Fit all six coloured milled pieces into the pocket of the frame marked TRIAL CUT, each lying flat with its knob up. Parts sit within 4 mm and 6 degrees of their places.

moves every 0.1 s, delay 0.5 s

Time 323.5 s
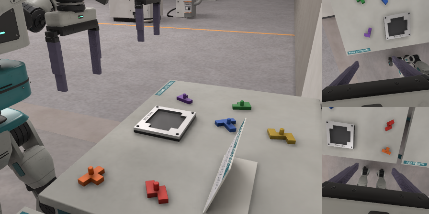C525 R449562423500600500460500409128e401518369 L488556531500600500459500409128e424497569

hold
B500500504
B500500515
B500500529
L499500502 B500500543
R500500502 B500500555
B500500563
L500500501 B500500568
B500500571
B500500570
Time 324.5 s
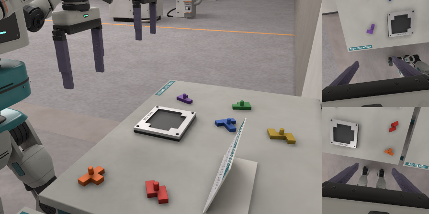C525 R452562431500600500467500406128e409518374 L482556543500600500467500406128e415497575

B500500566
B500500558
B500500548
L500500499 B500500536
L501500499 B500500523
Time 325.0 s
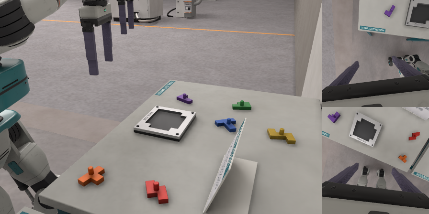C525 R457562460500600500493500400128e430518394 L457556575500600500492500400128e384497590

R501500499 B501500510
L501500499 B509500506
L501500499 B522500512
R502501500 B537501522
R502502501 L502502501 B548501529
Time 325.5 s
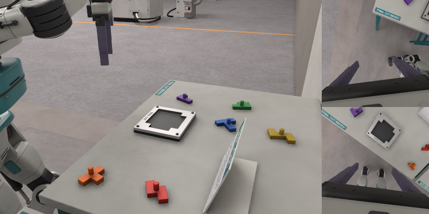C525 R456562478500600500509500400128e441518409 L437556592500600500509500400128e363497594

B555502534
B558502536
B558502536
B553501533
B543501527
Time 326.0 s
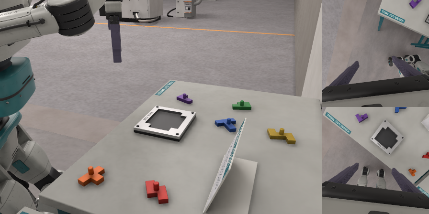C525 R469562487500600500516500401128e459518416 L444556599500600500515500401128e369497596

B531501520
B517501511
L499499499
hold
R499499499
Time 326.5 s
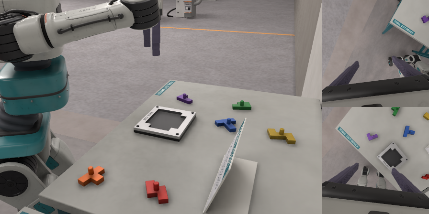C525 R495562507500600500528500404128e493518435 L456556615500600500528500404128e382497603

hold
hold
hold
hold
R507501496500500499460e500494493
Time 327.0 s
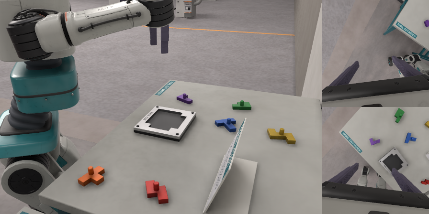C525 R498562510500600500530500405128e498518439 L456556617500600500530500404128e383497604

R515502491501501498460e501489485
R527503483502502496460e502486476
R537505476502502494500e503491471
R544507473502502493460e504500470
R546508472502503493460e503504470
R547508471502503493463
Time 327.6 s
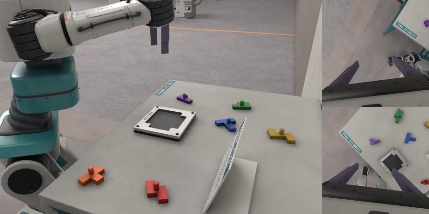C525 R500562509501600500530500405128e498516436 L457556618500600500530500405128e383497604

R547509471502502492500
R547510471501503492500
R546511472501503493500
R546511472502503493500
R546512472502503492500
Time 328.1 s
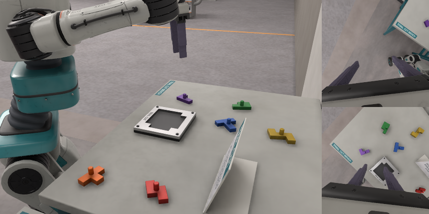C525 R522566495513599504525500403042e500515419 L457556618500600500530500405128e383497604

R545514472501502492500
R545514472501502492500
R545516472501503492500
R544518472501503492500
R544520473501503492500
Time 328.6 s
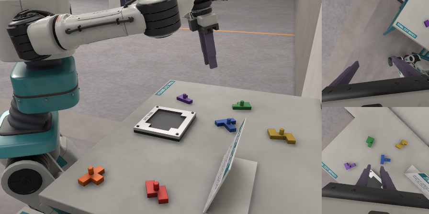C525 R548571479526596506520501402036e500521407 L457556618500600500530500405128e383497604

R543522474501503493500
R541525475501502493500
R539528476501502493500
R534533479501502494500e499515501
R528536483501502494500
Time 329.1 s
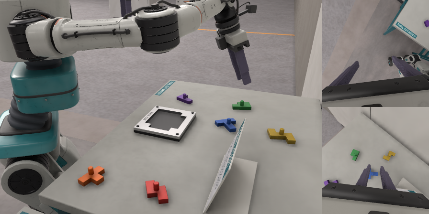C525 R572580464539592506516500401036e499528401 L457556617500600500530500404128e383497604

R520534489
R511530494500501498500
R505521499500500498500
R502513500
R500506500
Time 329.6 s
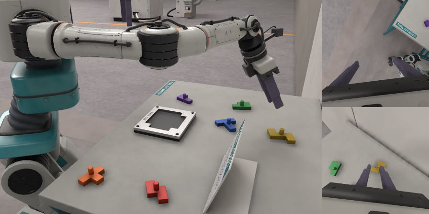C525 R593596450550587506512500401036e499537402 L457556617500600500530500404128e383497604

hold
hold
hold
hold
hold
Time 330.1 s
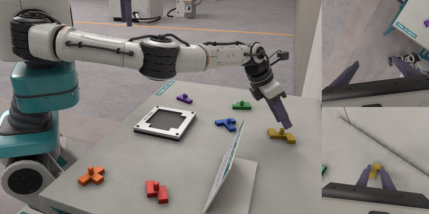C525 R598608448553585505511500401036e499542404 L457556617500600500530500405128e383497604

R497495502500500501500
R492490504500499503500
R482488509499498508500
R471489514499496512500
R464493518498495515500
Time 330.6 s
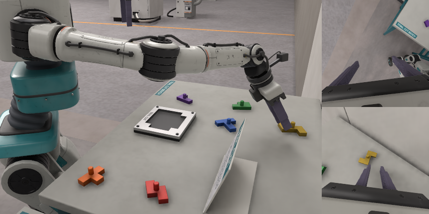C525 R598608448553585505511500401036e499542404 L457556617500600500530500405128e383497604

R461496518497495516500
R459500519497495517500e502492513
R459503519497495516500e504492516
R462505518496496516500e502498520
R465507516496496515500
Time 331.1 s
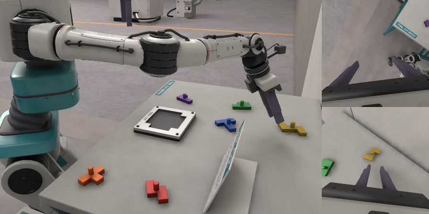C525 R588603452541591506515500401036e500538405 L457556618500600500530500405128e383497604

R470511513497496512500
R477513509498497509500
R486512505499498506500
R494508503
R498504501
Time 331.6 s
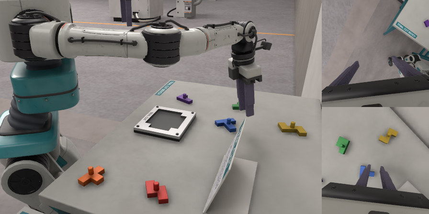C525 R567604462512599503524500403036e501536413 L457556617500600500530500404128e383497604

hold
hold
hold
R501506500499500500500
R501511501
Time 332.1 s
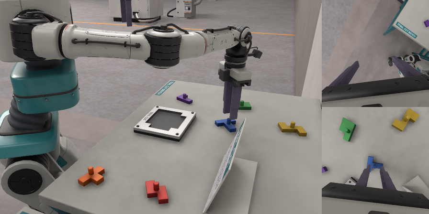C525 R558610466500600500528500404036e501539417 L457556618500600500530500404128e383497604

R500514501
R500512500
R500509500
R500506500
hold
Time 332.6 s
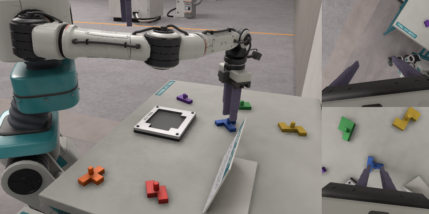C525 R558612466500600500528500404036e501540418 L457556617500600500530500405128e383497604

hold
R501500500500500500464
hold
hold
hold
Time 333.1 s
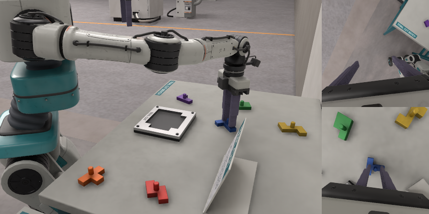C525 R558617466500600499528499404036e501542418 L457556618500600500530500405128e383497604

hold
hold
R500499500
R500495500
R500489500
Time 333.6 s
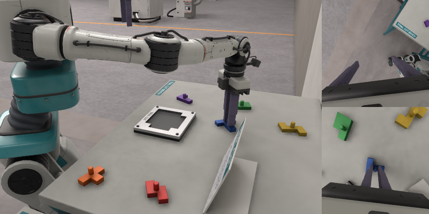C525 R559617466500600499528499404013e501542419 L457556617500600500530500405128e383497604

R500485500
R499484500
R500489500
hold
hold
hold
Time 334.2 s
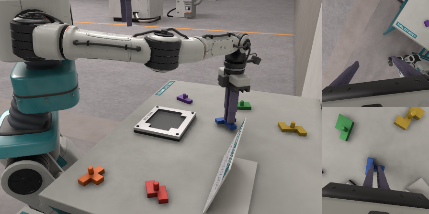C525 R558613466500600499528499404013e501541418 L457556617500600500530500405128e383497604

R496494501500502500500
R491487502500504500500e501491493
R478482506500508500500
R464482510500513501500
R455485512501516501500
R451489514501518501500
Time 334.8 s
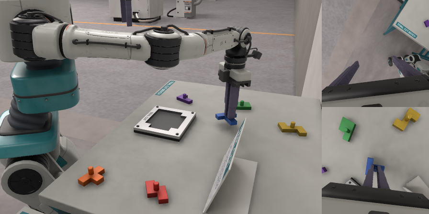C525 R558610466500600499527499404013e501539417 L457556618500600500530500405128e383497604

R449494514500518501500e498496487
R449497514500518502500
R451499513500518502500
R454501513500517501500
R461505511500514501500
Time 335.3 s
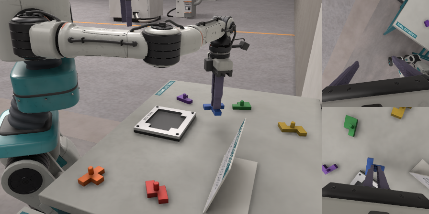C525 R541602471501600500506500400013e500536407 L457556618500600500530500405128e383497604

R470508509500511501500
R481509506500507501500
R490508503500504501500
R496504501
hold
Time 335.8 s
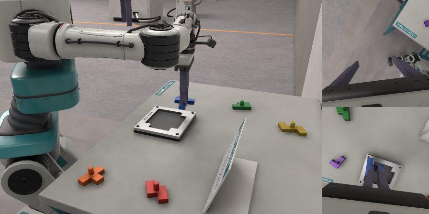C525 R515601478500600500473500404013e500536405 L457556617500600500530500405128e383497604

hold
R501505500
R501510500501500499500
R500513500
R500512500
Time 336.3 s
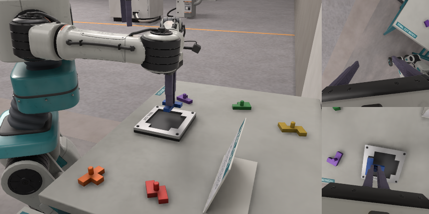C525 R508605480499600500464499407013e500538406 L457556617500600500530500404128e383497604

R500511500
R500510501
R500508501
R500506500
R500505500
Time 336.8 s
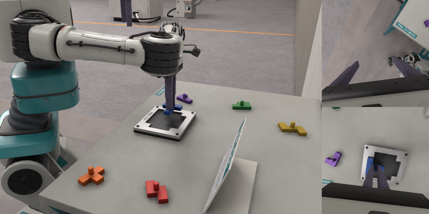C525 R508609480500600500464500407013e500541405 L457556617500600500530500404128e383497604

R500503500
R500501500
hold
hold
R500501500500499500514
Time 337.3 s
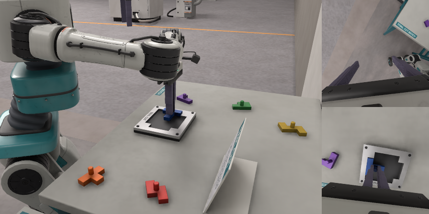C525 R508614481500600500464500407013e500543406 L457556617500600500530500405128e383497604

R500501500500499500512
hold
hold
R500496500
R500490500
R500484499e501489499
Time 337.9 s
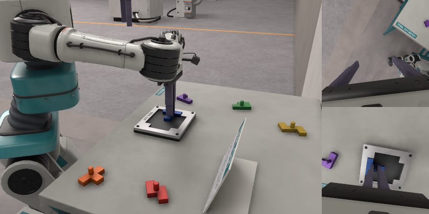C525 R508615481500600500464500407021e500543406 L457556618500600500530500405128e383497604

R498480498
R493480489500500501511
R483484475501499503500
R476488464502499505500
R473492459502498507500
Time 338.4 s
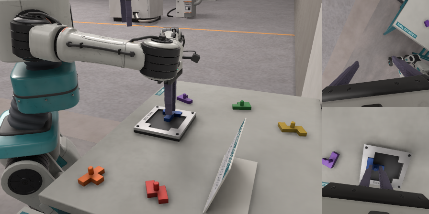C525 R508611480500600500465500406025e500541405 L457556618500600500530500404128e383497604

R471495457502498507500
R470497457502498507500
R470498456501498507500
R470499456501498507500e468496457
R470500456501498507500e464494459
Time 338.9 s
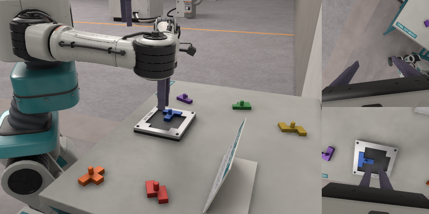C525 R499603466494600503466501406025e495538389 L457556617500600500530500404128e383497604

R470500456501498507500
R470501456501498508500
R471502456502498508500
R471503456501498507500
R470504456501498507500
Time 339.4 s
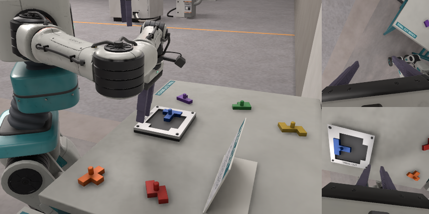C525 R482601442482598506470501405036e478537364 L457556617500600500530500404128e383497604

R471505457501498507500
R473506459501498506500
R476508464500498505500
R481509471500498505500e470494496
R487509480
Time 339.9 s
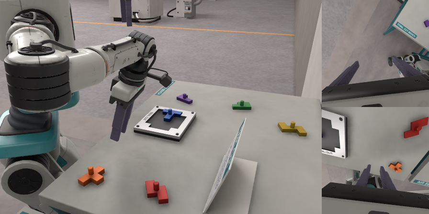C525 R466603418470595509473501404036e449532347 L457556617500600500530500405128e383497604

R493509489
R497507495499500501500
hold
hold
R500500500500500500500
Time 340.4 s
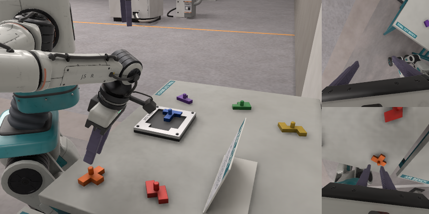C525 R454607401461592510476501403036e428527343 L457556617500600500530500404128e383497604

hold
hold
R500505500
R500511500
R500513501
R500512501
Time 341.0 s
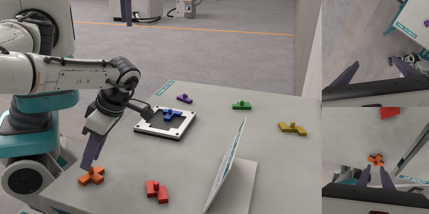C525 R453609399461591510476500403036e428527343 L457556617500600500530500405128e383497604

R500510500
R500506500
hold
R500501500
R500500500500500500464
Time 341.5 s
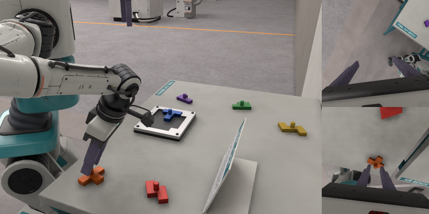C525 R453614400460591510476500403036e430527343 L457556617500600500530500405128e383497604

hold
hold
hold
hold
hold
R500499500
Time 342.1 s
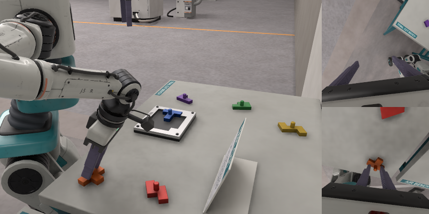C525 R453616400460591510476500403036e431527343 L457556617500600500530500405128e383497604

R500495500
R500490500
R500486500
R500484500
R500490500
hold
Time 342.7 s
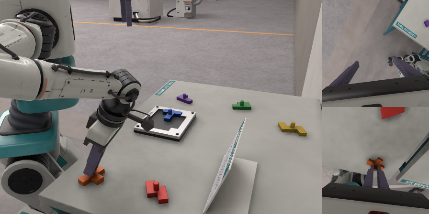C525 R453615400460591510476500403013e430527343 L457556617500600500530500405128e383497604

hold
R503493503500496500500
R506487509500491500500
R514485520500482500500
R522485529500473500500
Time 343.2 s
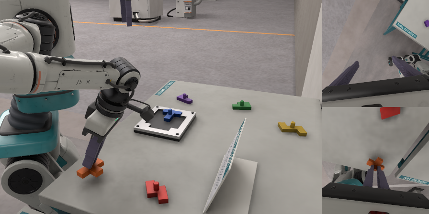C525 R453609399461591510476500403013e428527343 L457556618500600500530500405128e383497604

R526487535500468501500
R528490537500466501500
R529494538500465500500e573513545
R529496539501465499500e563508552
R530496539501465500500e554500556
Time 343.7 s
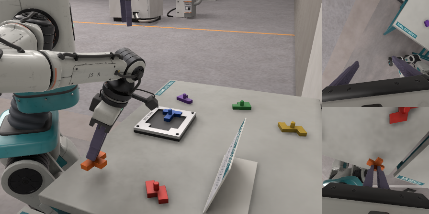C525 R458604406460592501496500400013e446532346 L456556617500600500530500405128e383497604

R530497539501465500500e545490557
R531499539501465499500e537479557
R531500539501465499500e528472557
R530502539501466499500e520469554
R529504537501468499500e513475548
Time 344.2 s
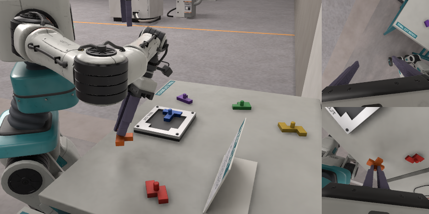C525 R474599426466591476558500419013e485538372 L457556617500600500530500404128e383497604

R525505531501473500500e508490538
R520507525501479500500e505500528
R513508517501486499500
R507508509501492499500
hold
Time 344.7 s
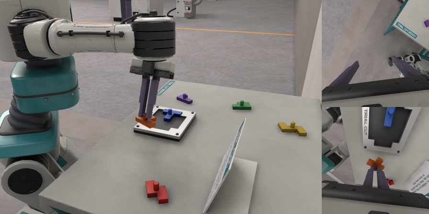C525 R491600447488591460596500472013e499524403 L457556618500600500530500405128e383497604

hold
R500500500500500500500
hold
R500501501
R500505501
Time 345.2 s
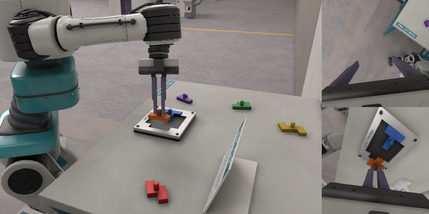C525 R499603457501591459600500502013e501525412 L457556618500600500530500404128e383497604

R499510500
R499512500
R500512500
R500511501
R500510501
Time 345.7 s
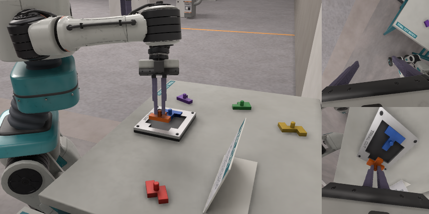C525 R499604458501591459600500502013e501526412 L457556617500600500530500405128e383497604

R500508500
R500507499
R500505500
R500503500
hold
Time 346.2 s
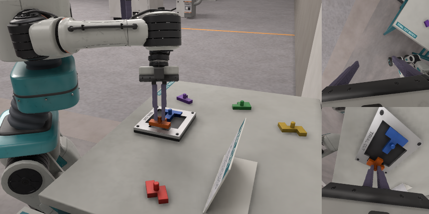C525 R499610458501591459600500502013e501529413 L457556617500600500530500405128e383497604

R500501500
hold
hold
R500501500500500500515
R500501500500500500512
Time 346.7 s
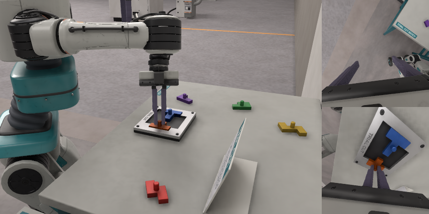C525 R499613458501591459600500502013e501531413 L457556618500600500530500405128e383497604

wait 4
R500496500
R500490500
R500484498
R500479496501500500500
R500479486503500500511
R500483469505499500500e491488458
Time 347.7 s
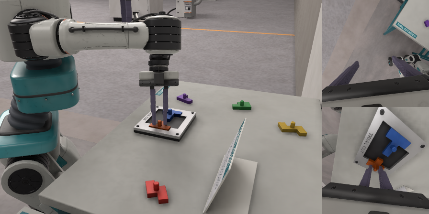C525 R499613458501591459600500502025e501531413 L457556617500600500530500405128e383497604

R499489456507498501500e483491441
R499494451508498501500e475498434
R499497449508498501500e466503431
R500498449507499501500e459504434
R499500448507499501500
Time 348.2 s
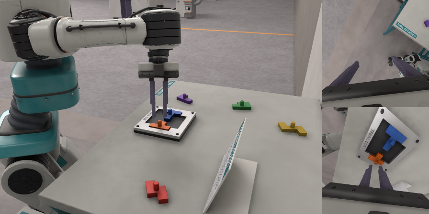C525 R499604453501593462600500502025e499525402 L457556618500600500530500405128e383496604

R499502448507498500500
R499504449508498500500
R499505449508499501500
R499506449507499501500
R499508451507498501500
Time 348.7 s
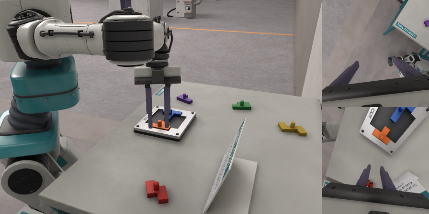C525 R498601429501597476600500505036e484525372 L457556617500600500530500405128e383497604

R499510457506498501500
R500512466504499500500
R500512477503499500500e479508497
R500511487e491505499
R500507495
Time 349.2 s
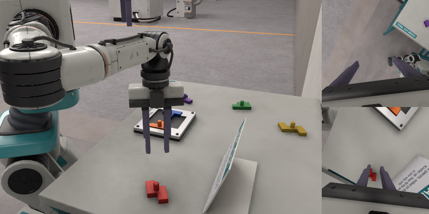C525 R497604398501600493600500509036e444534345 L457556617500600500530500405128e383497604

R500503499
hold
R500500500
hold
R500503500
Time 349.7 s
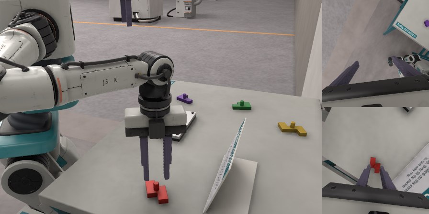C525 R497610384500600500599500511036e434537343 L457556617500600500530500405128e383497604

R499509500
R499512500
R500513500
R500511500501500500500
R500508500
R500504500
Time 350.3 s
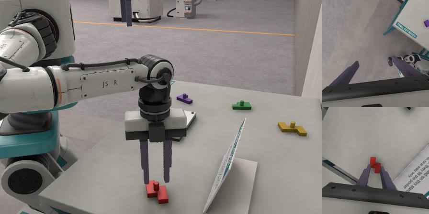C525 R497612384500600500599500511036e434536343 L457556618500600500530500404128e383497604

hold
hold
R500500500500500500464
hold
hold
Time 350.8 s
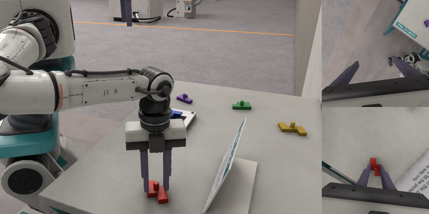C525 R497617384500600500599500511036e435536343 L457556617500600500530500404128e383497604

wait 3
R500497501
R500493500
R500488500
R500484500
R500486500
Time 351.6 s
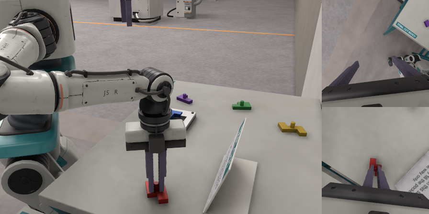C525 R497617384500600500599500511013e435536343 L457556617500600500530500405128e383497604

R500493500
hold
hold
R500495505500501500500
R500490511500502500500
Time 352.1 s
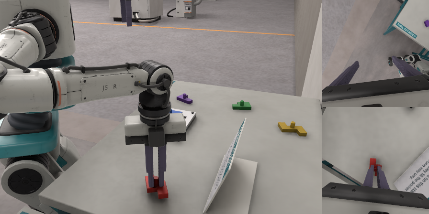C525 R497611384500600501599500511013e434536343 L457556617500600500530500405128e383497604

R501486525500504500500
R502486538500506500500
R501488547499507500500
R501491551500508500500
R501493552501508500500
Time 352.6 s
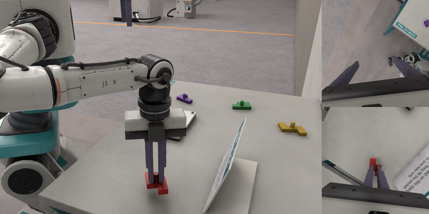C525 R497609385500600501600500510013e435536343 L457556617500600500530500405128e383497604

R501494552501508501500
R501495552501508501500e547486527 Le500500500
R501496553501508500500
R501497552500509499500
R501498552500509500500
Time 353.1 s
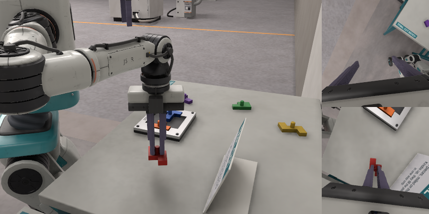C525 R498603408500600499600500497013e456532349 L457556618500600500530500405128e383497604

R501499553501508500500
R501499553501508500500e533492545
R501500552501508500500e528492546
R502501552501508500500e524495547
R502502550501508500500e520499548
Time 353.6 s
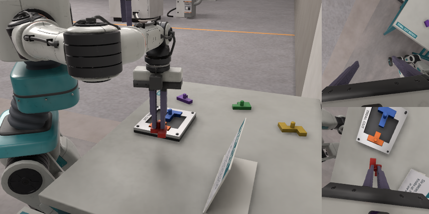C525 R498601437500600499598500481013e481525368 L457556617500600500530500404128e383497604

R501504547501508500500e515499546
R501505540501506499500e510501537
R501506531501505499500
R501506519
R500506509500501500500
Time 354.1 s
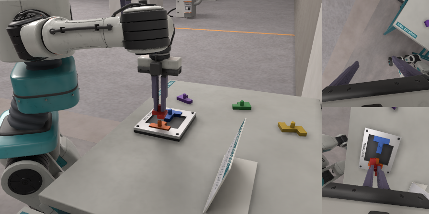C525 R499601466499600499594501466013e497523395 L457556618500600500530500405128e383497604

R500503504
R500501501
hold
hold
hold
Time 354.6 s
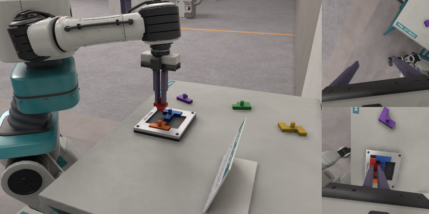C525 R499604483500600500591500458013e500524409 L457556618500600500530500405128e383497604

R500505500
R500510501
R500513501501501499500
R500512500
R500511499
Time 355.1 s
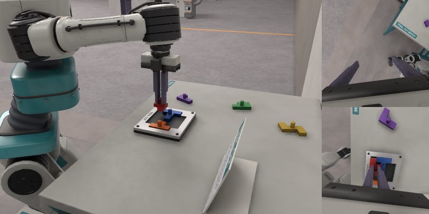C525 R499605484500600500591500458013e500524410 L457556617500600500530500404128e383497604

R500510500
R500508500
R500506500
R500505500
R500504500
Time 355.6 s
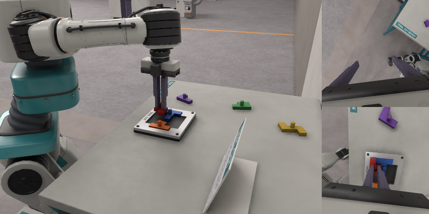C525 R499610484500600500590500457013e501528410 L457556617500600500530500405128e383497604

hold
hold
R500501500500500500514
R500501500500500500512
hold
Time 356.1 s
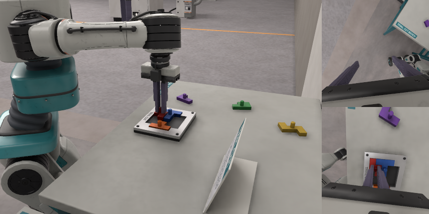C525 R500614484500600501590500457013e501529410 L457556617500600500530500405128e383497604

hold
R500497500
R500491500
R500485500
R500480501
R505478509501498500511e500488505
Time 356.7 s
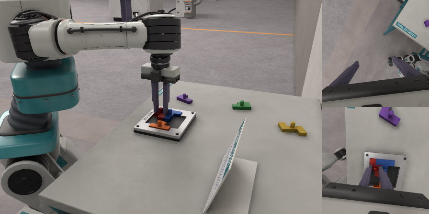C525 R500615484500600500590500457027e501530410 L457556618500600500530500405128e383497604

R513480520502496500500e501490516
R521485532503495499500e501493523
R525492539503495498500
R527496542504494498500
R526500543504494498500
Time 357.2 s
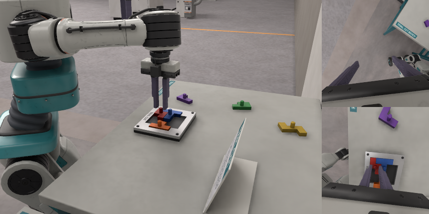C525 R500607485500600501590500457025e501526411 L457556617500600500530500404128e383497604

R526504542504494498500
R525508540505494498500
R521512534504495498500
R516514526503496498500
R511513517
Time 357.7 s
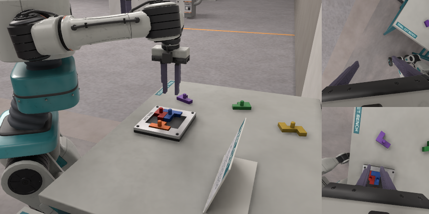C525 R512602504502600507594501467036e501526427 L457556618500600500530500405128e383497604

R506512508502499499500
R503508502
hold
hold
hold
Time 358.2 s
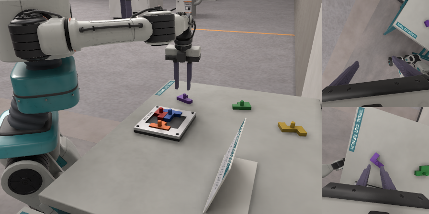C525 R523607522503599512597500476036e498533443 L457556618500600500530500405128e383497604

R500506500
R500511501e499501502
R499514501e499503502
R499512501
R500510500
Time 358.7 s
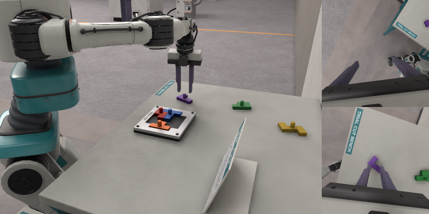C525 R524610523503599514597500476036e498534443 L457556618500600500530500404128e383497604

R501506500
hold
hold
R500500500500500500464
hold
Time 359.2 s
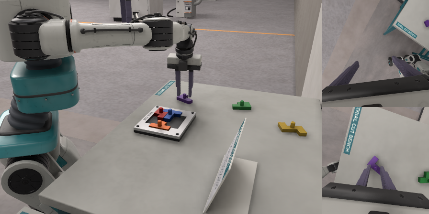C525 R524615523503599514597500476036e498536444 L457556618500600500530500405128e383497604

hold
hold
hold
hold
R500499500
R500494500
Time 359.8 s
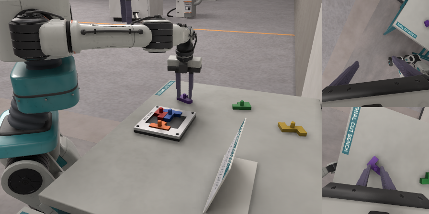C525 R524617523503599514597500476034e498537444 L457556617500600500530500405128e383497604

R500489500
R500485500
R499484500
R499490500
hold
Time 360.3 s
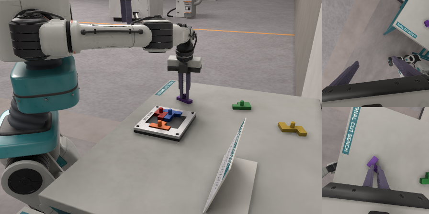C525 R524616523503599514597500476013e498536444 L457556618500600500530500405128e383497604

hold
R500494497500497500500
R499488492500492500500
R497485483500483500500
R495486474500475500500
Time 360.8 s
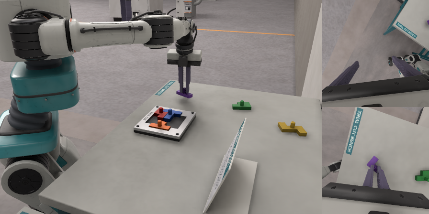C525 R524610523503599514597500476013e498534443 L457556618500600500530500405128e383497604

R495488469500470500500e506492470
R494490467499468501500
R493493466499467501500
R493495466500466500500
R494496466500466500500
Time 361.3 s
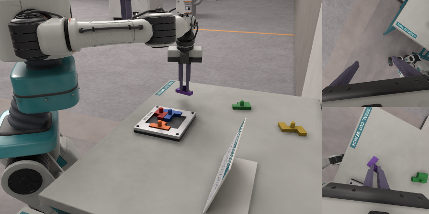C525 R523604516500599514600500500013e500531435 L457556618500600500530500405128e383497604

R494497466499467501500e499497475
R493498466499467501500
R494499465500467500500
R495500465500467500500
R495501466500467500500
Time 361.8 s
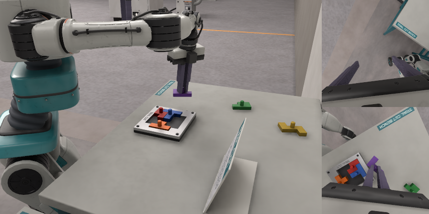C525 R519600497492599512580499560013e502530418 L457556617500600500530500404128e383497604

R495503467499468500500
R495504469499470500500e495499480
R496505474500474501500e496497485
R497506480500480501500e497500489
R498506487499487500500e498502493
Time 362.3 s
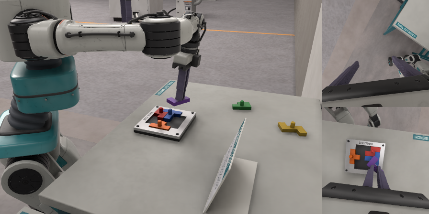C525 R516600478487599504529500596013e500531404 L457556617500600500530500405128e383497604

R499507493499493500500e499505496
R499504497e499503497
R500501499
hold
hold
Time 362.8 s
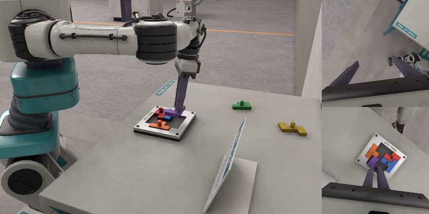C525 R514603466486599498486500599013e498531396 L457556617500600500530500404128e383497604

R500505500
R500510500501500500500
R500512500
R500512500
R500511500
R500510501
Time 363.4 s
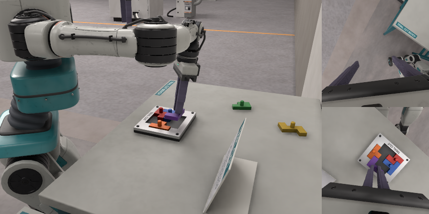C525 R514605465486599497484501599013e498532396 L457556618500600500530500405128e383497604

R500508501
R500507500
R501505500
R501503500
R500501500
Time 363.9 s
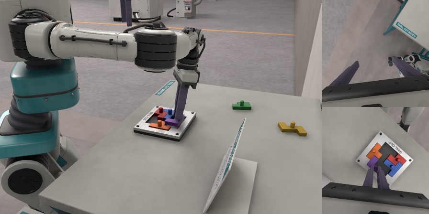C525 R514611465486599498484500599013e498535396 L457556618500600500530500405128e383497604

hold
hold
hold
R500495500
R500488500
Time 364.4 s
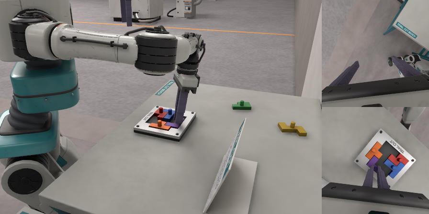C525 R514614465486599498484500599013e498536397 L457556618500600500530500405128e383497604

R500482500
R500479500
R500481500
R500484500e500490500 Le501500500
hold
R499499500
R500503500
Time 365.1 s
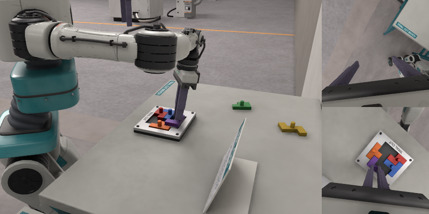C525 R514608465487599498484500599013e498534396 L457556617500600500530500405128e383497604

R500504500
hold
hold
hold
R500497500500500498500
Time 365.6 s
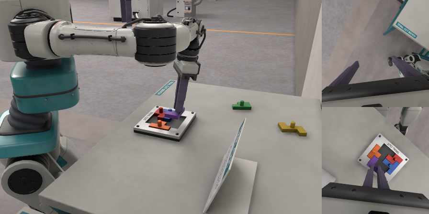C525 R514604465486599498484500599013e498531396 L457556618500600500530500404128e383497604

R501495500500501496500
R501493500500501494500
R501492500500502492500
R501494500500502491500
R501496500499502492500
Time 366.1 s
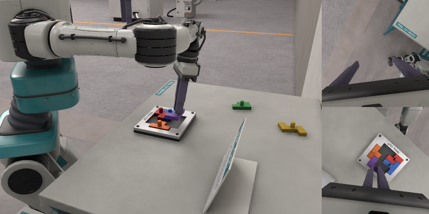C525 R514604465487599498484500599013e498531395 L457556618500600500530500404128e383497604

R500499500499501495500
R500501500
R500502500500500499500
R500501500
hold
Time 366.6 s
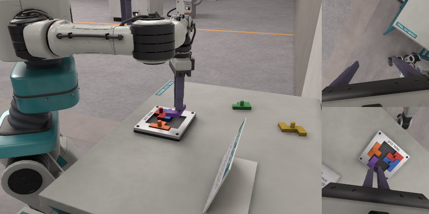C525 R515601465502600498488503599013e497529393 L457556617500600500530500405128e383497604

hold
R500505499
R500510499500501500500
R500512500
R500511500
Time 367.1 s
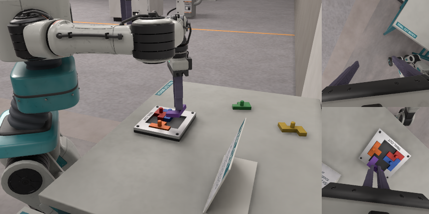C525 R515601465504600497488503599013e497529393 L457556617500600500530500405128e383497604

R500511500
R500510500
R500508500
R500506500
R500505500
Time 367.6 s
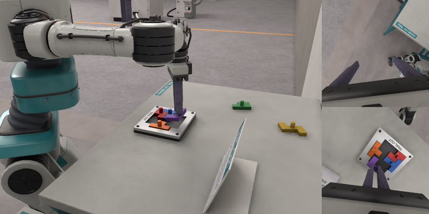C525 R515606465504600497489503599013e497531393 L457556618500600500530500405128e383497604

R500503500
hold
hold
hold
hold
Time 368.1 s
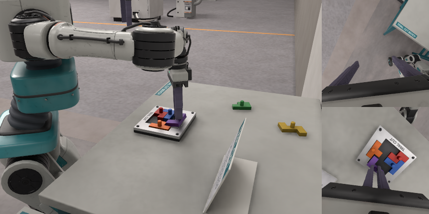C525 R515611465504600497489503599013e497533393 L457556617500600500530500405128e383497604

R499500500
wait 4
R500500500500500500515
R501500500500500500512
hold
R500499500
R499498500
R499494500
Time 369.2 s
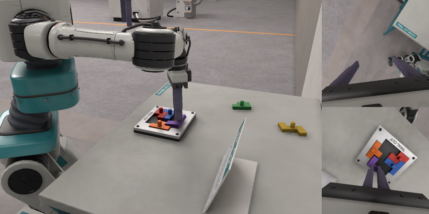C525 R514611465504600497489503599013e497534393 L457556617500600500530500405128e383497604

R500488500e499491499 Le499500500
R501482500
R505479503500500499511
R519481511501499496500
R534485520502497493500
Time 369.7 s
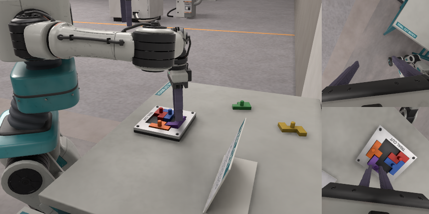C525 R514610465504600497489503599025e497533393 L457556618500600500530500405128e383497604

R542491525502497490500
R546495527502497489500e506495524
R547497528502496489500
R548499528503496489500
R548501529503496489500
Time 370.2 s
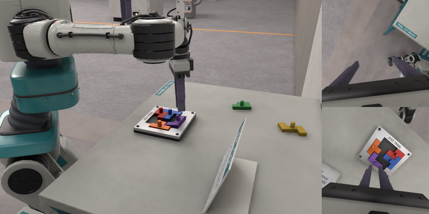C525 R520601468509600499488502599025e498528397 L457556617500600500530500405128e383497604

R548503529503496489500
R547505529503496488500
R547506528504497488500
R545509527504497489500e499508528
R542511525504496490500
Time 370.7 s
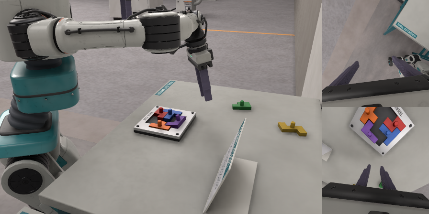C525 R546599483527596504481502598036e501529412 L457556618500600500530500405128e383497604

R534513521503497491500
R525514515502498493500
R515513508
R507510504501499498500
R502506501
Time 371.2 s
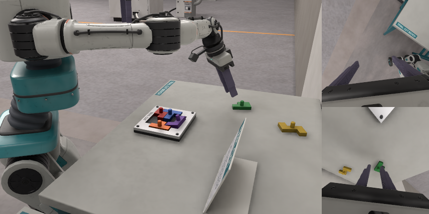C525 R571602498544589511475500597036e501534429 L457556617500600500530500405128e383497604

hold
hold
R500506500
R500511500500501499500
R500514500
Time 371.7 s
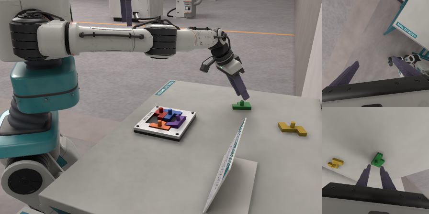C525 R580608504550585515472500596036e500539436 L457556618500600500530500404128e383497604

R500513501
R500509501
R500505500
R500503499
hold
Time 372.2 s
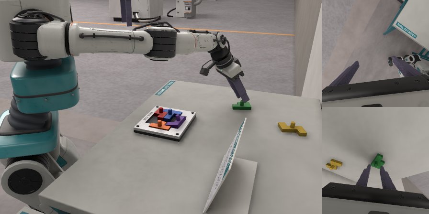C525 R580611503551585514473500596036e499541436 L457556617500600500530500405128e383497604

hold
R500500500500500500464
hold
hold
hold
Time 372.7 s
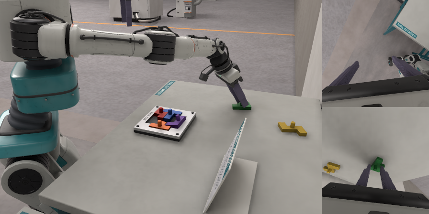C525 R580615504551585514473500596036e499543437 L457556617500600500530500405128e383497604

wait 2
R500499500
R500495500
R500489500
R500485500
R500484501
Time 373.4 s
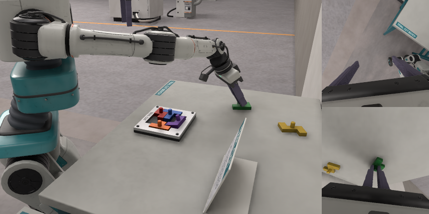C525 R580615504551585514473500596013e499543437 L457556618500600500530500405128e383497604

R500489501
hold
hold
hold
hold
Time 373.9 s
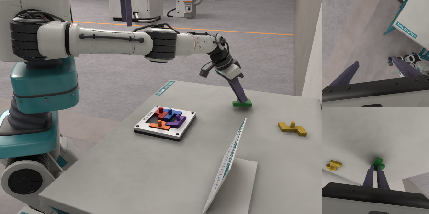C525 R580610504551585514473500596013e500540436 L457556617500600500530500405128e383497604

R496494498500502500500
R490488496500506500500
R477485490500515500500
R464485485500524500500e503481493
R456487482500530500500
R451490480500533501500
R448493480499534501500
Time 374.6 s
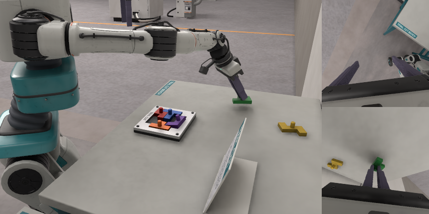C525 R579607503552585513475500597013e500538434 L457556618500600500530500405128e383497604

R448494480499533501500
R447496480499533501500
R446497481500534501500e498499512 Le500499500
R445498482500534501500e497492514
R445499481499534501500e496482513
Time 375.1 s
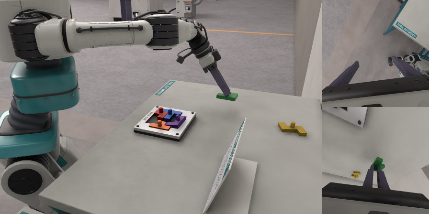C525 R557600494552584487525499597013e501531432 L457556617500600500530500405128e383497604

R445500482499533501500e496480510
R445500483499533501500e496481508
R446502484500532501500e496479505
R450504485500530501500e496479503
R458505488500526501500e498488500
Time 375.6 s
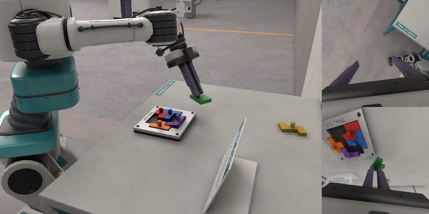C525 R528599484534585460577499564013e499527438 L457556617500600500530500404128e383497604

R467506492500521501500e500498499
R478507495500513501500e501503498
R488507498500507501500
R495504499
hold
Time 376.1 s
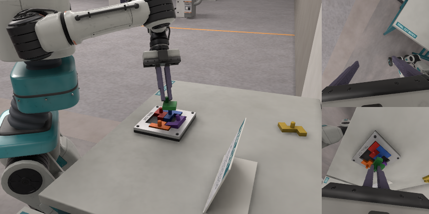C525 R502600476509585448599499516013e498518440 L457556618500600500530500404128e383496604

hold
hold
R500505501
R500511501
R500513500
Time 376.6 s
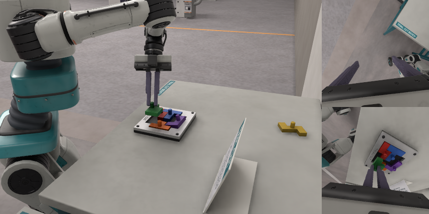C525 R492603473497585447600500493013e498519439 L457556618500600500530500405128e383497604

R500512500
R500511500
R500510500
R500508501
R500507501
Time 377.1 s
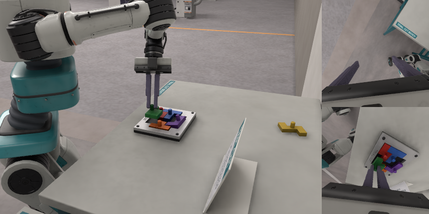C525 R492607473496585447600500493013e498521439 L457556618500600500530500405128e383497604

R500505500
R500503500
R500502500
hold
hold
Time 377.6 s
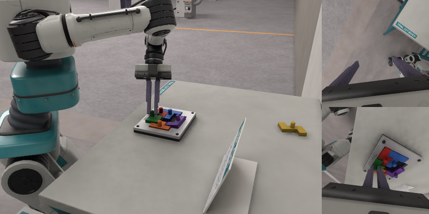C525 R492612473497585447600500493013e498524440 L457556617500600500530500404128e383497604

R500501500500500500514
R500501500500500500512
hold
hold
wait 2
R500496500
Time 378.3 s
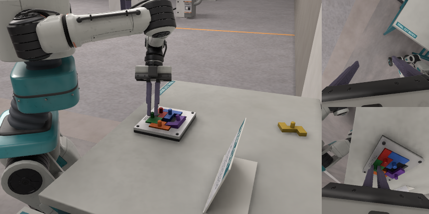C525 R492613473497585447600500493013e498525441 L457556617500600500530500404128e383497604

R500489500
R500482499
R500477499
R501470495500500500535e499479491
R502462486
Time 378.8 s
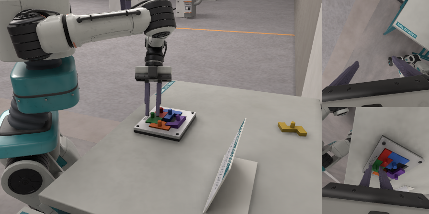C525 R492613473497585447600500494025e498525441 L457556617500600500530500405128e383497604

R504458476e497466474
R505460467e494463467
R505464460e493470460
R505468456e490472457
R506472454e486473457
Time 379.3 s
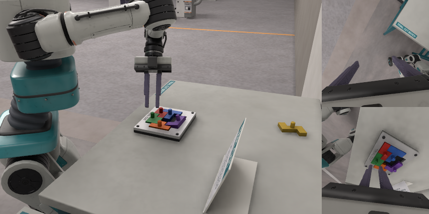C525 R492600471497585447600500494025e498515435 L457556618500600500530500404128e383496604

R506475454e486481456
R505480457e488492458
R505485464e489497465
R504489473e491499475
R503493483
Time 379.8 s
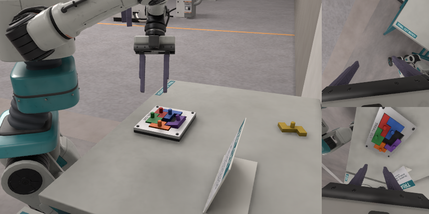C525 R495580451497585448600500494060e493498413 L457556617500600500530500405128e383497604

R502497490
hold
hold
hold
hold
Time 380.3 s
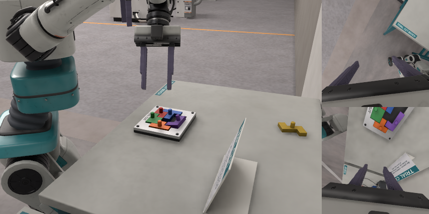C525 R497571432497585448600500494060e487496395 L457556617500600500530500405128e383497604

B499500501
B499500510
B500500526
L499500501 B501500542
R500499502 B500500555
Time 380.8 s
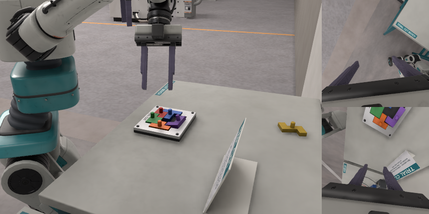C525 R498571430497585447600500494060e487496394 L457556618500600500530500405128e383497604

B500500561
L498500500 B500500561
B500500554
B500500543
L501500500 B500500527
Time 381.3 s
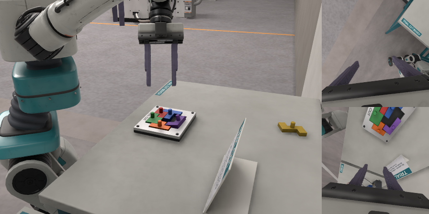C525 R502571443503585447600500505060e496496406 L439556624500600500541500409128e368497602

hold
R501501498 L502499499
L502499499
R500500500
hold
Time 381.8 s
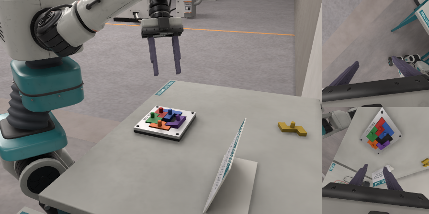C525 R505570463513585448597500523060e507496426 L410556630500600500557500418128e344497595

hold
hold
R501502500503503500476
R501504501506508499500
R503509502511515498500
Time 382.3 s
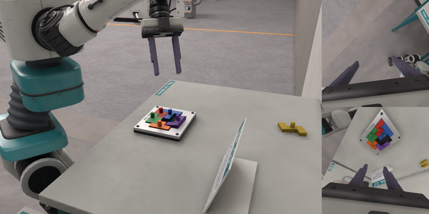C525 R506570463513585448597500523060e507496425 L411556630500600500557500418128e345497595

R504514502516520497500
R506518503518524494500
R507521503518526492500
R508525504518526490500e495514467
R509530503516526488500
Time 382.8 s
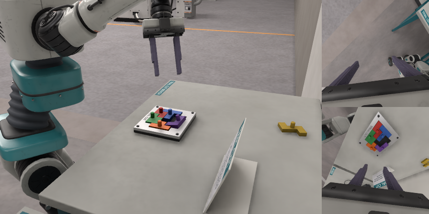C525 R506573464508589455599497511045e507497420 L411556630500600500557500418128e345497595

R509537502513524487500e500522479
R508542501511521488500e503527486
R506539501507515492500e505524493
R503532500504508495500e505522497
R501522500e504516499
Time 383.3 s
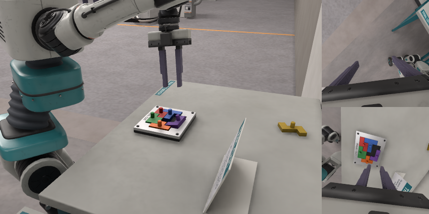C525 R510584465508598481593486466036e506504405 L411556630500600500557500418128e345497595

R500513500501501499500
hold
R500502500
R500500500
hold
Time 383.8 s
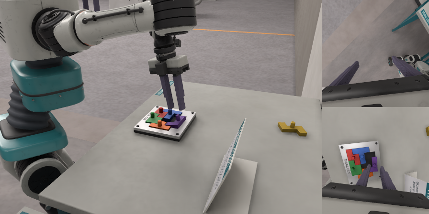C525 R513604465520598492576479439036e508518399 L411556630500600500557500418128e345497595

R500501500
R501505500
R503510499
R503512499
R502512499
R502509499
R502506500
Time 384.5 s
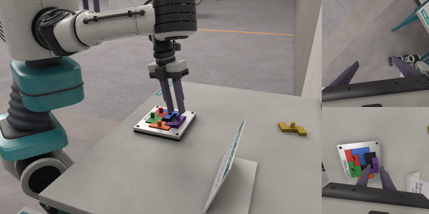C525 R513606466520598492576479438036e508519400 L411556630500600500557500418128e345497595

hold
hold
R500500500500500500464
hold
hold
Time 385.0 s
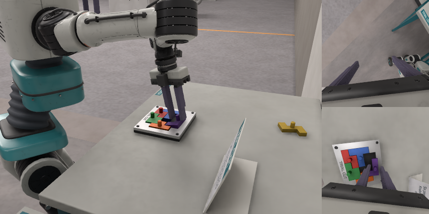C525 R515612465520598492576479438036e509521400 L411556630500600500557500418128e345497595

hold
hold
hold
R500499500
R500496500
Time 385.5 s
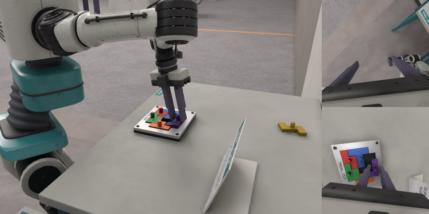C525 R515612465520598492576479438014e509521400 L411556630500600500557500418128e345497595

R500492500500500501500
R500489500500499503500
R500487499501499505500
R499488499503498508500
R499490499504497511500
R500492500504497511500
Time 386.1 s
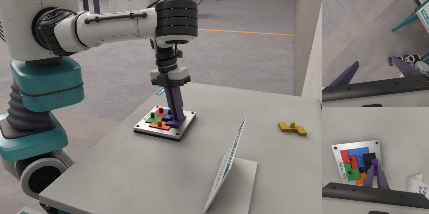C525 R515611465520598492576479438013e509521400 L411556630500600500557500418128e345497595

R500495500504498508500
R500498500502499504500
hold
hold
hold
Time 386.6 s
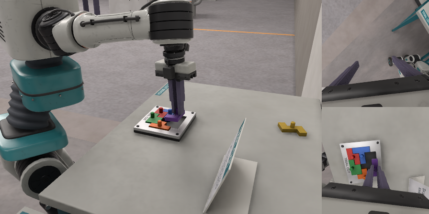C525 R514605465504600498581496441013e505521393 L411556629500600500557500418128e345497595

hold
R500505501
R500510501500501500500
R500512501
R500512500
R500511500
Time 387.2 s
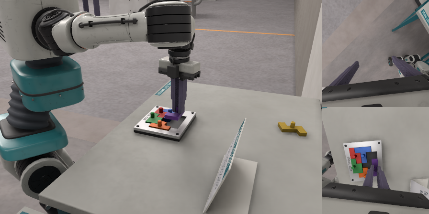C525 R514604465500600500581500442013e505522392 L411556630500600500557500418128e345497595

R499510500e501500502
R500509500e501499502
R500506501
R500505500
R500504500
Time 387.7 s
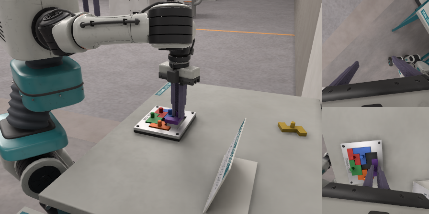C525 R515610465500600500581500441013e506523393 L411556630500600500557500418128e345497595

hold
hold
R500500500500500500515
R500500500500500500512
hold
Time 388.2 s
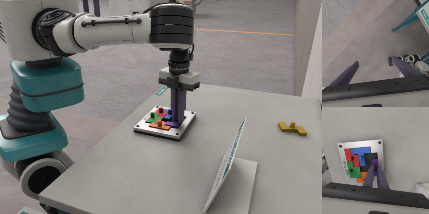C525 R514614465500600500581500441013e506523394 L411556630500600500557500418128e345497595

hold
R500499500
R500493500
R501486500
R503481499
R509479499501501500511
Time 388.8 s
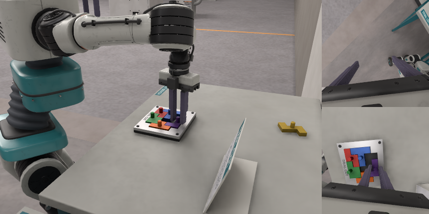C525 R514614465500600500581500441025e506524394 L411556630500600500557500418128e345497595

R526482499503504498500
R543486498504507497500
R552491497505508496500e498498497
R555494497505508495500
R556496497505508494500
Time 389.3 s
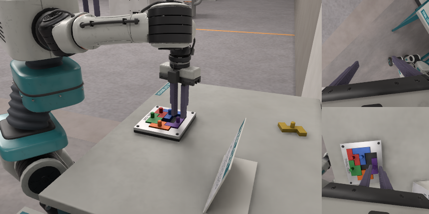C525 R516607465500600501580500441025e505522392 L411556630500600500557500418128e345497595

R557499496505508494500
R558500497505508494500
R557500497505508494500
R557500497504509493500e508498516
R557502496504509493500
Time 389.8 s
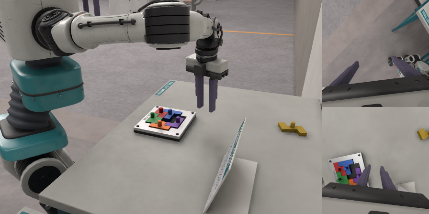C525 R544601463508599509571500430036e504522391 L411556630500600500557500418128e345497595

R558503496504508493500
R557505496504508493500
R556506497504508493500
R553508497503508493500
R545510497503507494500
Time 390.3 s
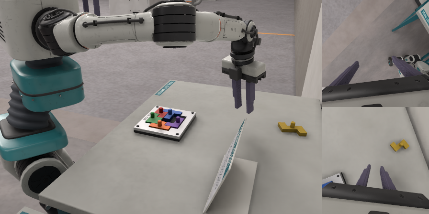C525 R575601461520597515559500419036e509523399 L411556630500600500557500418128e345497595

R535511498502505495500
R522511499501503496500
R511510500500502497500
hold
hold
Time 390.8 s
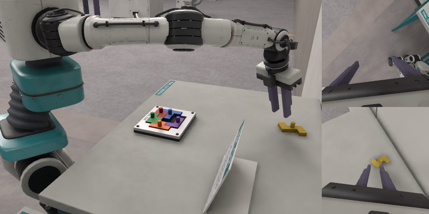C525 R604605459532593518547501412036e514530416 L411556630500600500557500418128e345497595

R500501500
hold
hold
hold
R501500501
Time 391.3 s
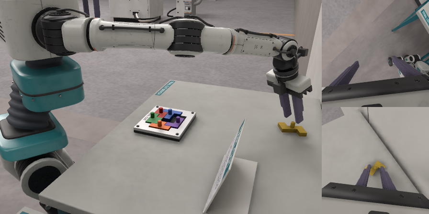C525 R610609458536591518544500410036e515534421 L411556630500600500557500418128e345497595

hold
hold
hold
R502505501
R503511502
R503514502
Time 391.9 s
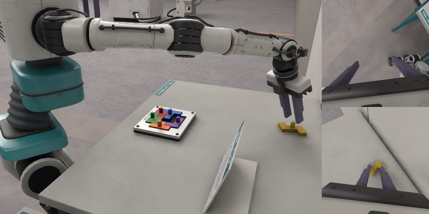C525 R610609459537591518544500410036e516534422 L411556630500600500557500418128e345497595

R501512501
R500508501
R500506500
R501503500
R501501500500499500500
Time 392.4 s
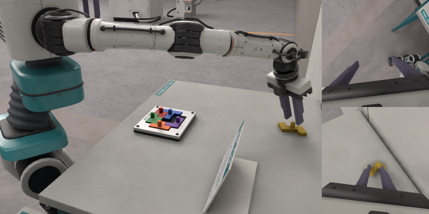C525 R611612459536591518544500410036e516537426 L411556630500600500557500418128e345497595

R500500500
R500500500500500500464
hold
hold
hold
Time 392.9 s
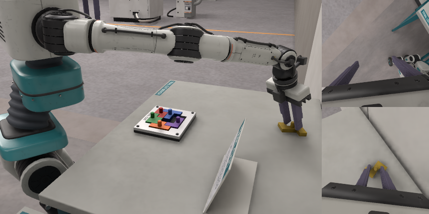C525 R611615459537591518544500410036e516539427 L411556630500600500557500418128e345497595

hold
hold
R499499500
R499495500
R500489499
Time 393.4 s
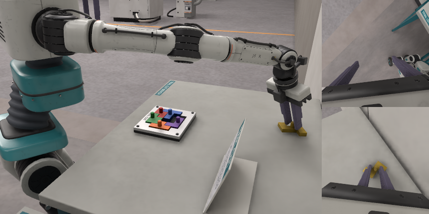C525 R611616459536591518544500410014e516539427 L411556630500600500557500418128e345497595

R501485500
R500484500e500489496
R500489500e500491498
Re499497499
hold
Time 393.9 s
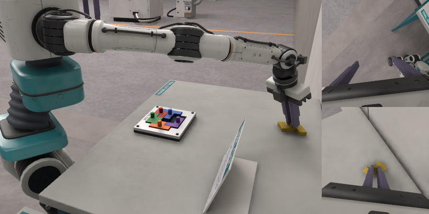C525 R611613459536591518544500410013e516538426 L411556630500600500557500418128e345497595

hold
R495494501500498500500
R488489502500496500500
R476486503500491500500
R463486506501487500500
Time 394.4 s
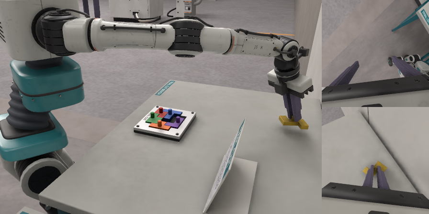C525 R611609459536591518544500410013e516535425 L411556630500600500557500418128e345497595

R453488507501484501500e487485455
R449491508500482501500e485489460
R448493509500481501500e484493465
R447495508500481501500
R447495508500481501500
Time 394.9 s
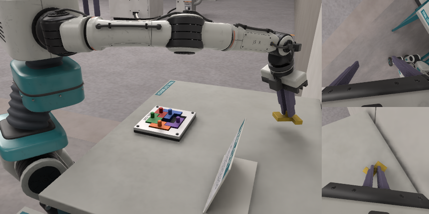C525 R604604461535591521553499415013e515531416 L411556630500600500557500418128e345497595

R448496508500481501500
R448497508500481501500
R448498508500481501500
R448499507500481501500
R448499507500481501500
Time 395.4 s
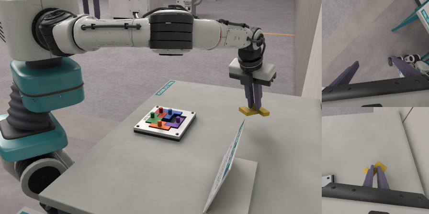C525 R573600465525591532580499440013e504526390 L411556630500600500557500418128e345497595

R448500507500481501500
R448501507500481501500
R449503507500482501500
R451504506500483501500
R458505505500485501500
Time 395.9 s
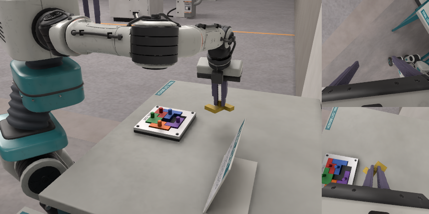C525 R544599470512591539596499471013e497529380 L411556630500600500557500418128e345497595

R467506504500488501500
R479507503500492501500
R489507501500496500500
R495504500500498500500
hold
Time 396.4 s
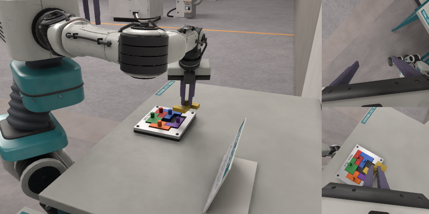C525 R517601473499591540600500504013e493531376 L411556630500600500557500418128e345497595

hold
R500505500500501500500
R500510501
R499512501
R500512500500501499500e500499501
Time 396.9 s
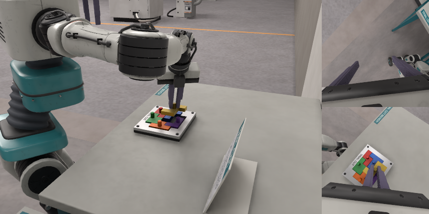C525 R511603474495591540599500512013e493532376 L411556630500600500557500418128e345497595

R500511500e500499501
R500510500e501500501
R500508500e500500502
R500509500e502499502
R501509501
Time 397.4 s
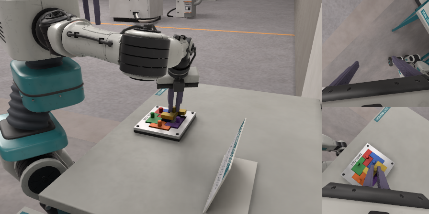C525 R511609474496591540599500510013e493532376 L411556630500600500557500418128e345497595

R501503500
R500501500
hold
hold
R500501501500500500515
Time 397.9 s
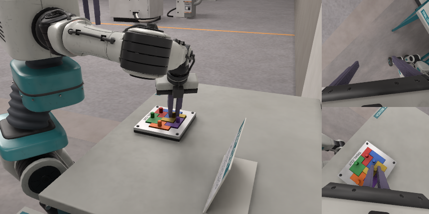C525 R511613474496592540599500510013e494531377 L411556630500600500557500418128e345496595

R500501501500500500512
hold
hold
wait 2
R500496500
R500491500
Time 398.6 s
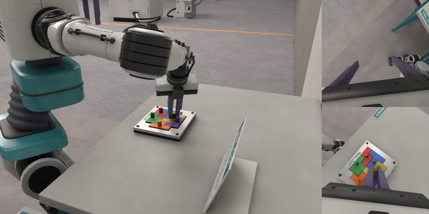C525 R511613474496591540599500510026e494532377 L411556629500600500557500418128e345496595

R500485499
R500479499
R503473495500500500535
R507469486
R511468476
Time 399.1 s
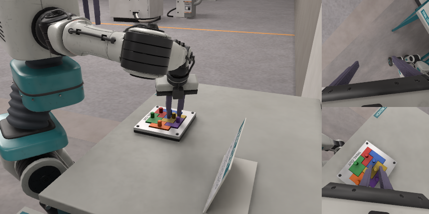C525 R511612474496591540599499510025e494531377 L411556630500600500557500418128e345496595

R515470467
R518474461
R519478459
R519481458e482512490
R519484459
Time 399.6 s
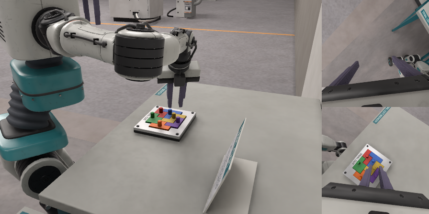C525 R513598470497591540599499510046e488532371 L411556630500600500557500418128e345496595

R517487464
R515491470
R511494478
R507497485
R504498492
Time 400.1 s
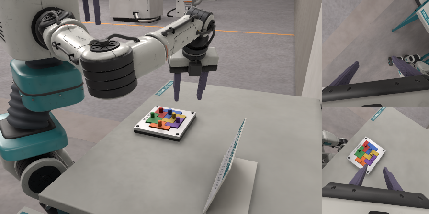C525 R523585448497591541599499510060e476538364 L411556630500600500557500418128e345497595

hold
hold
hold
hold
hold
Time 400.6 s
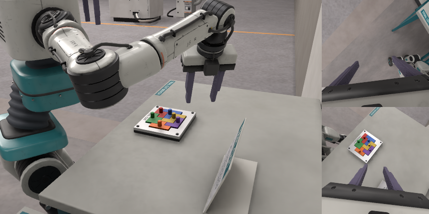C525 R529581435496591541599500510060e474539363 L411556630500600500557500418128e345497595

hold
hold
hold
hold
hold
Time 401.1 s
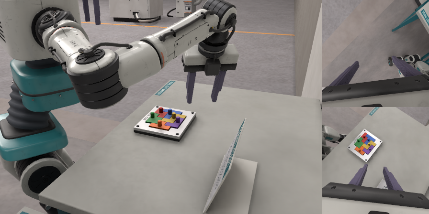C525 R529581435496591540599500510060e474539363 L411556630500600500557500418128e345497595

hold
hold
hold
hold
hold
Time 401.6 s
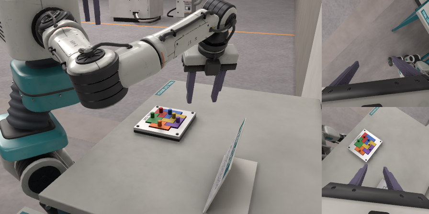C525 R529581435496591540599500510060e474539363 L411556630500600500557500418128e345497595

done
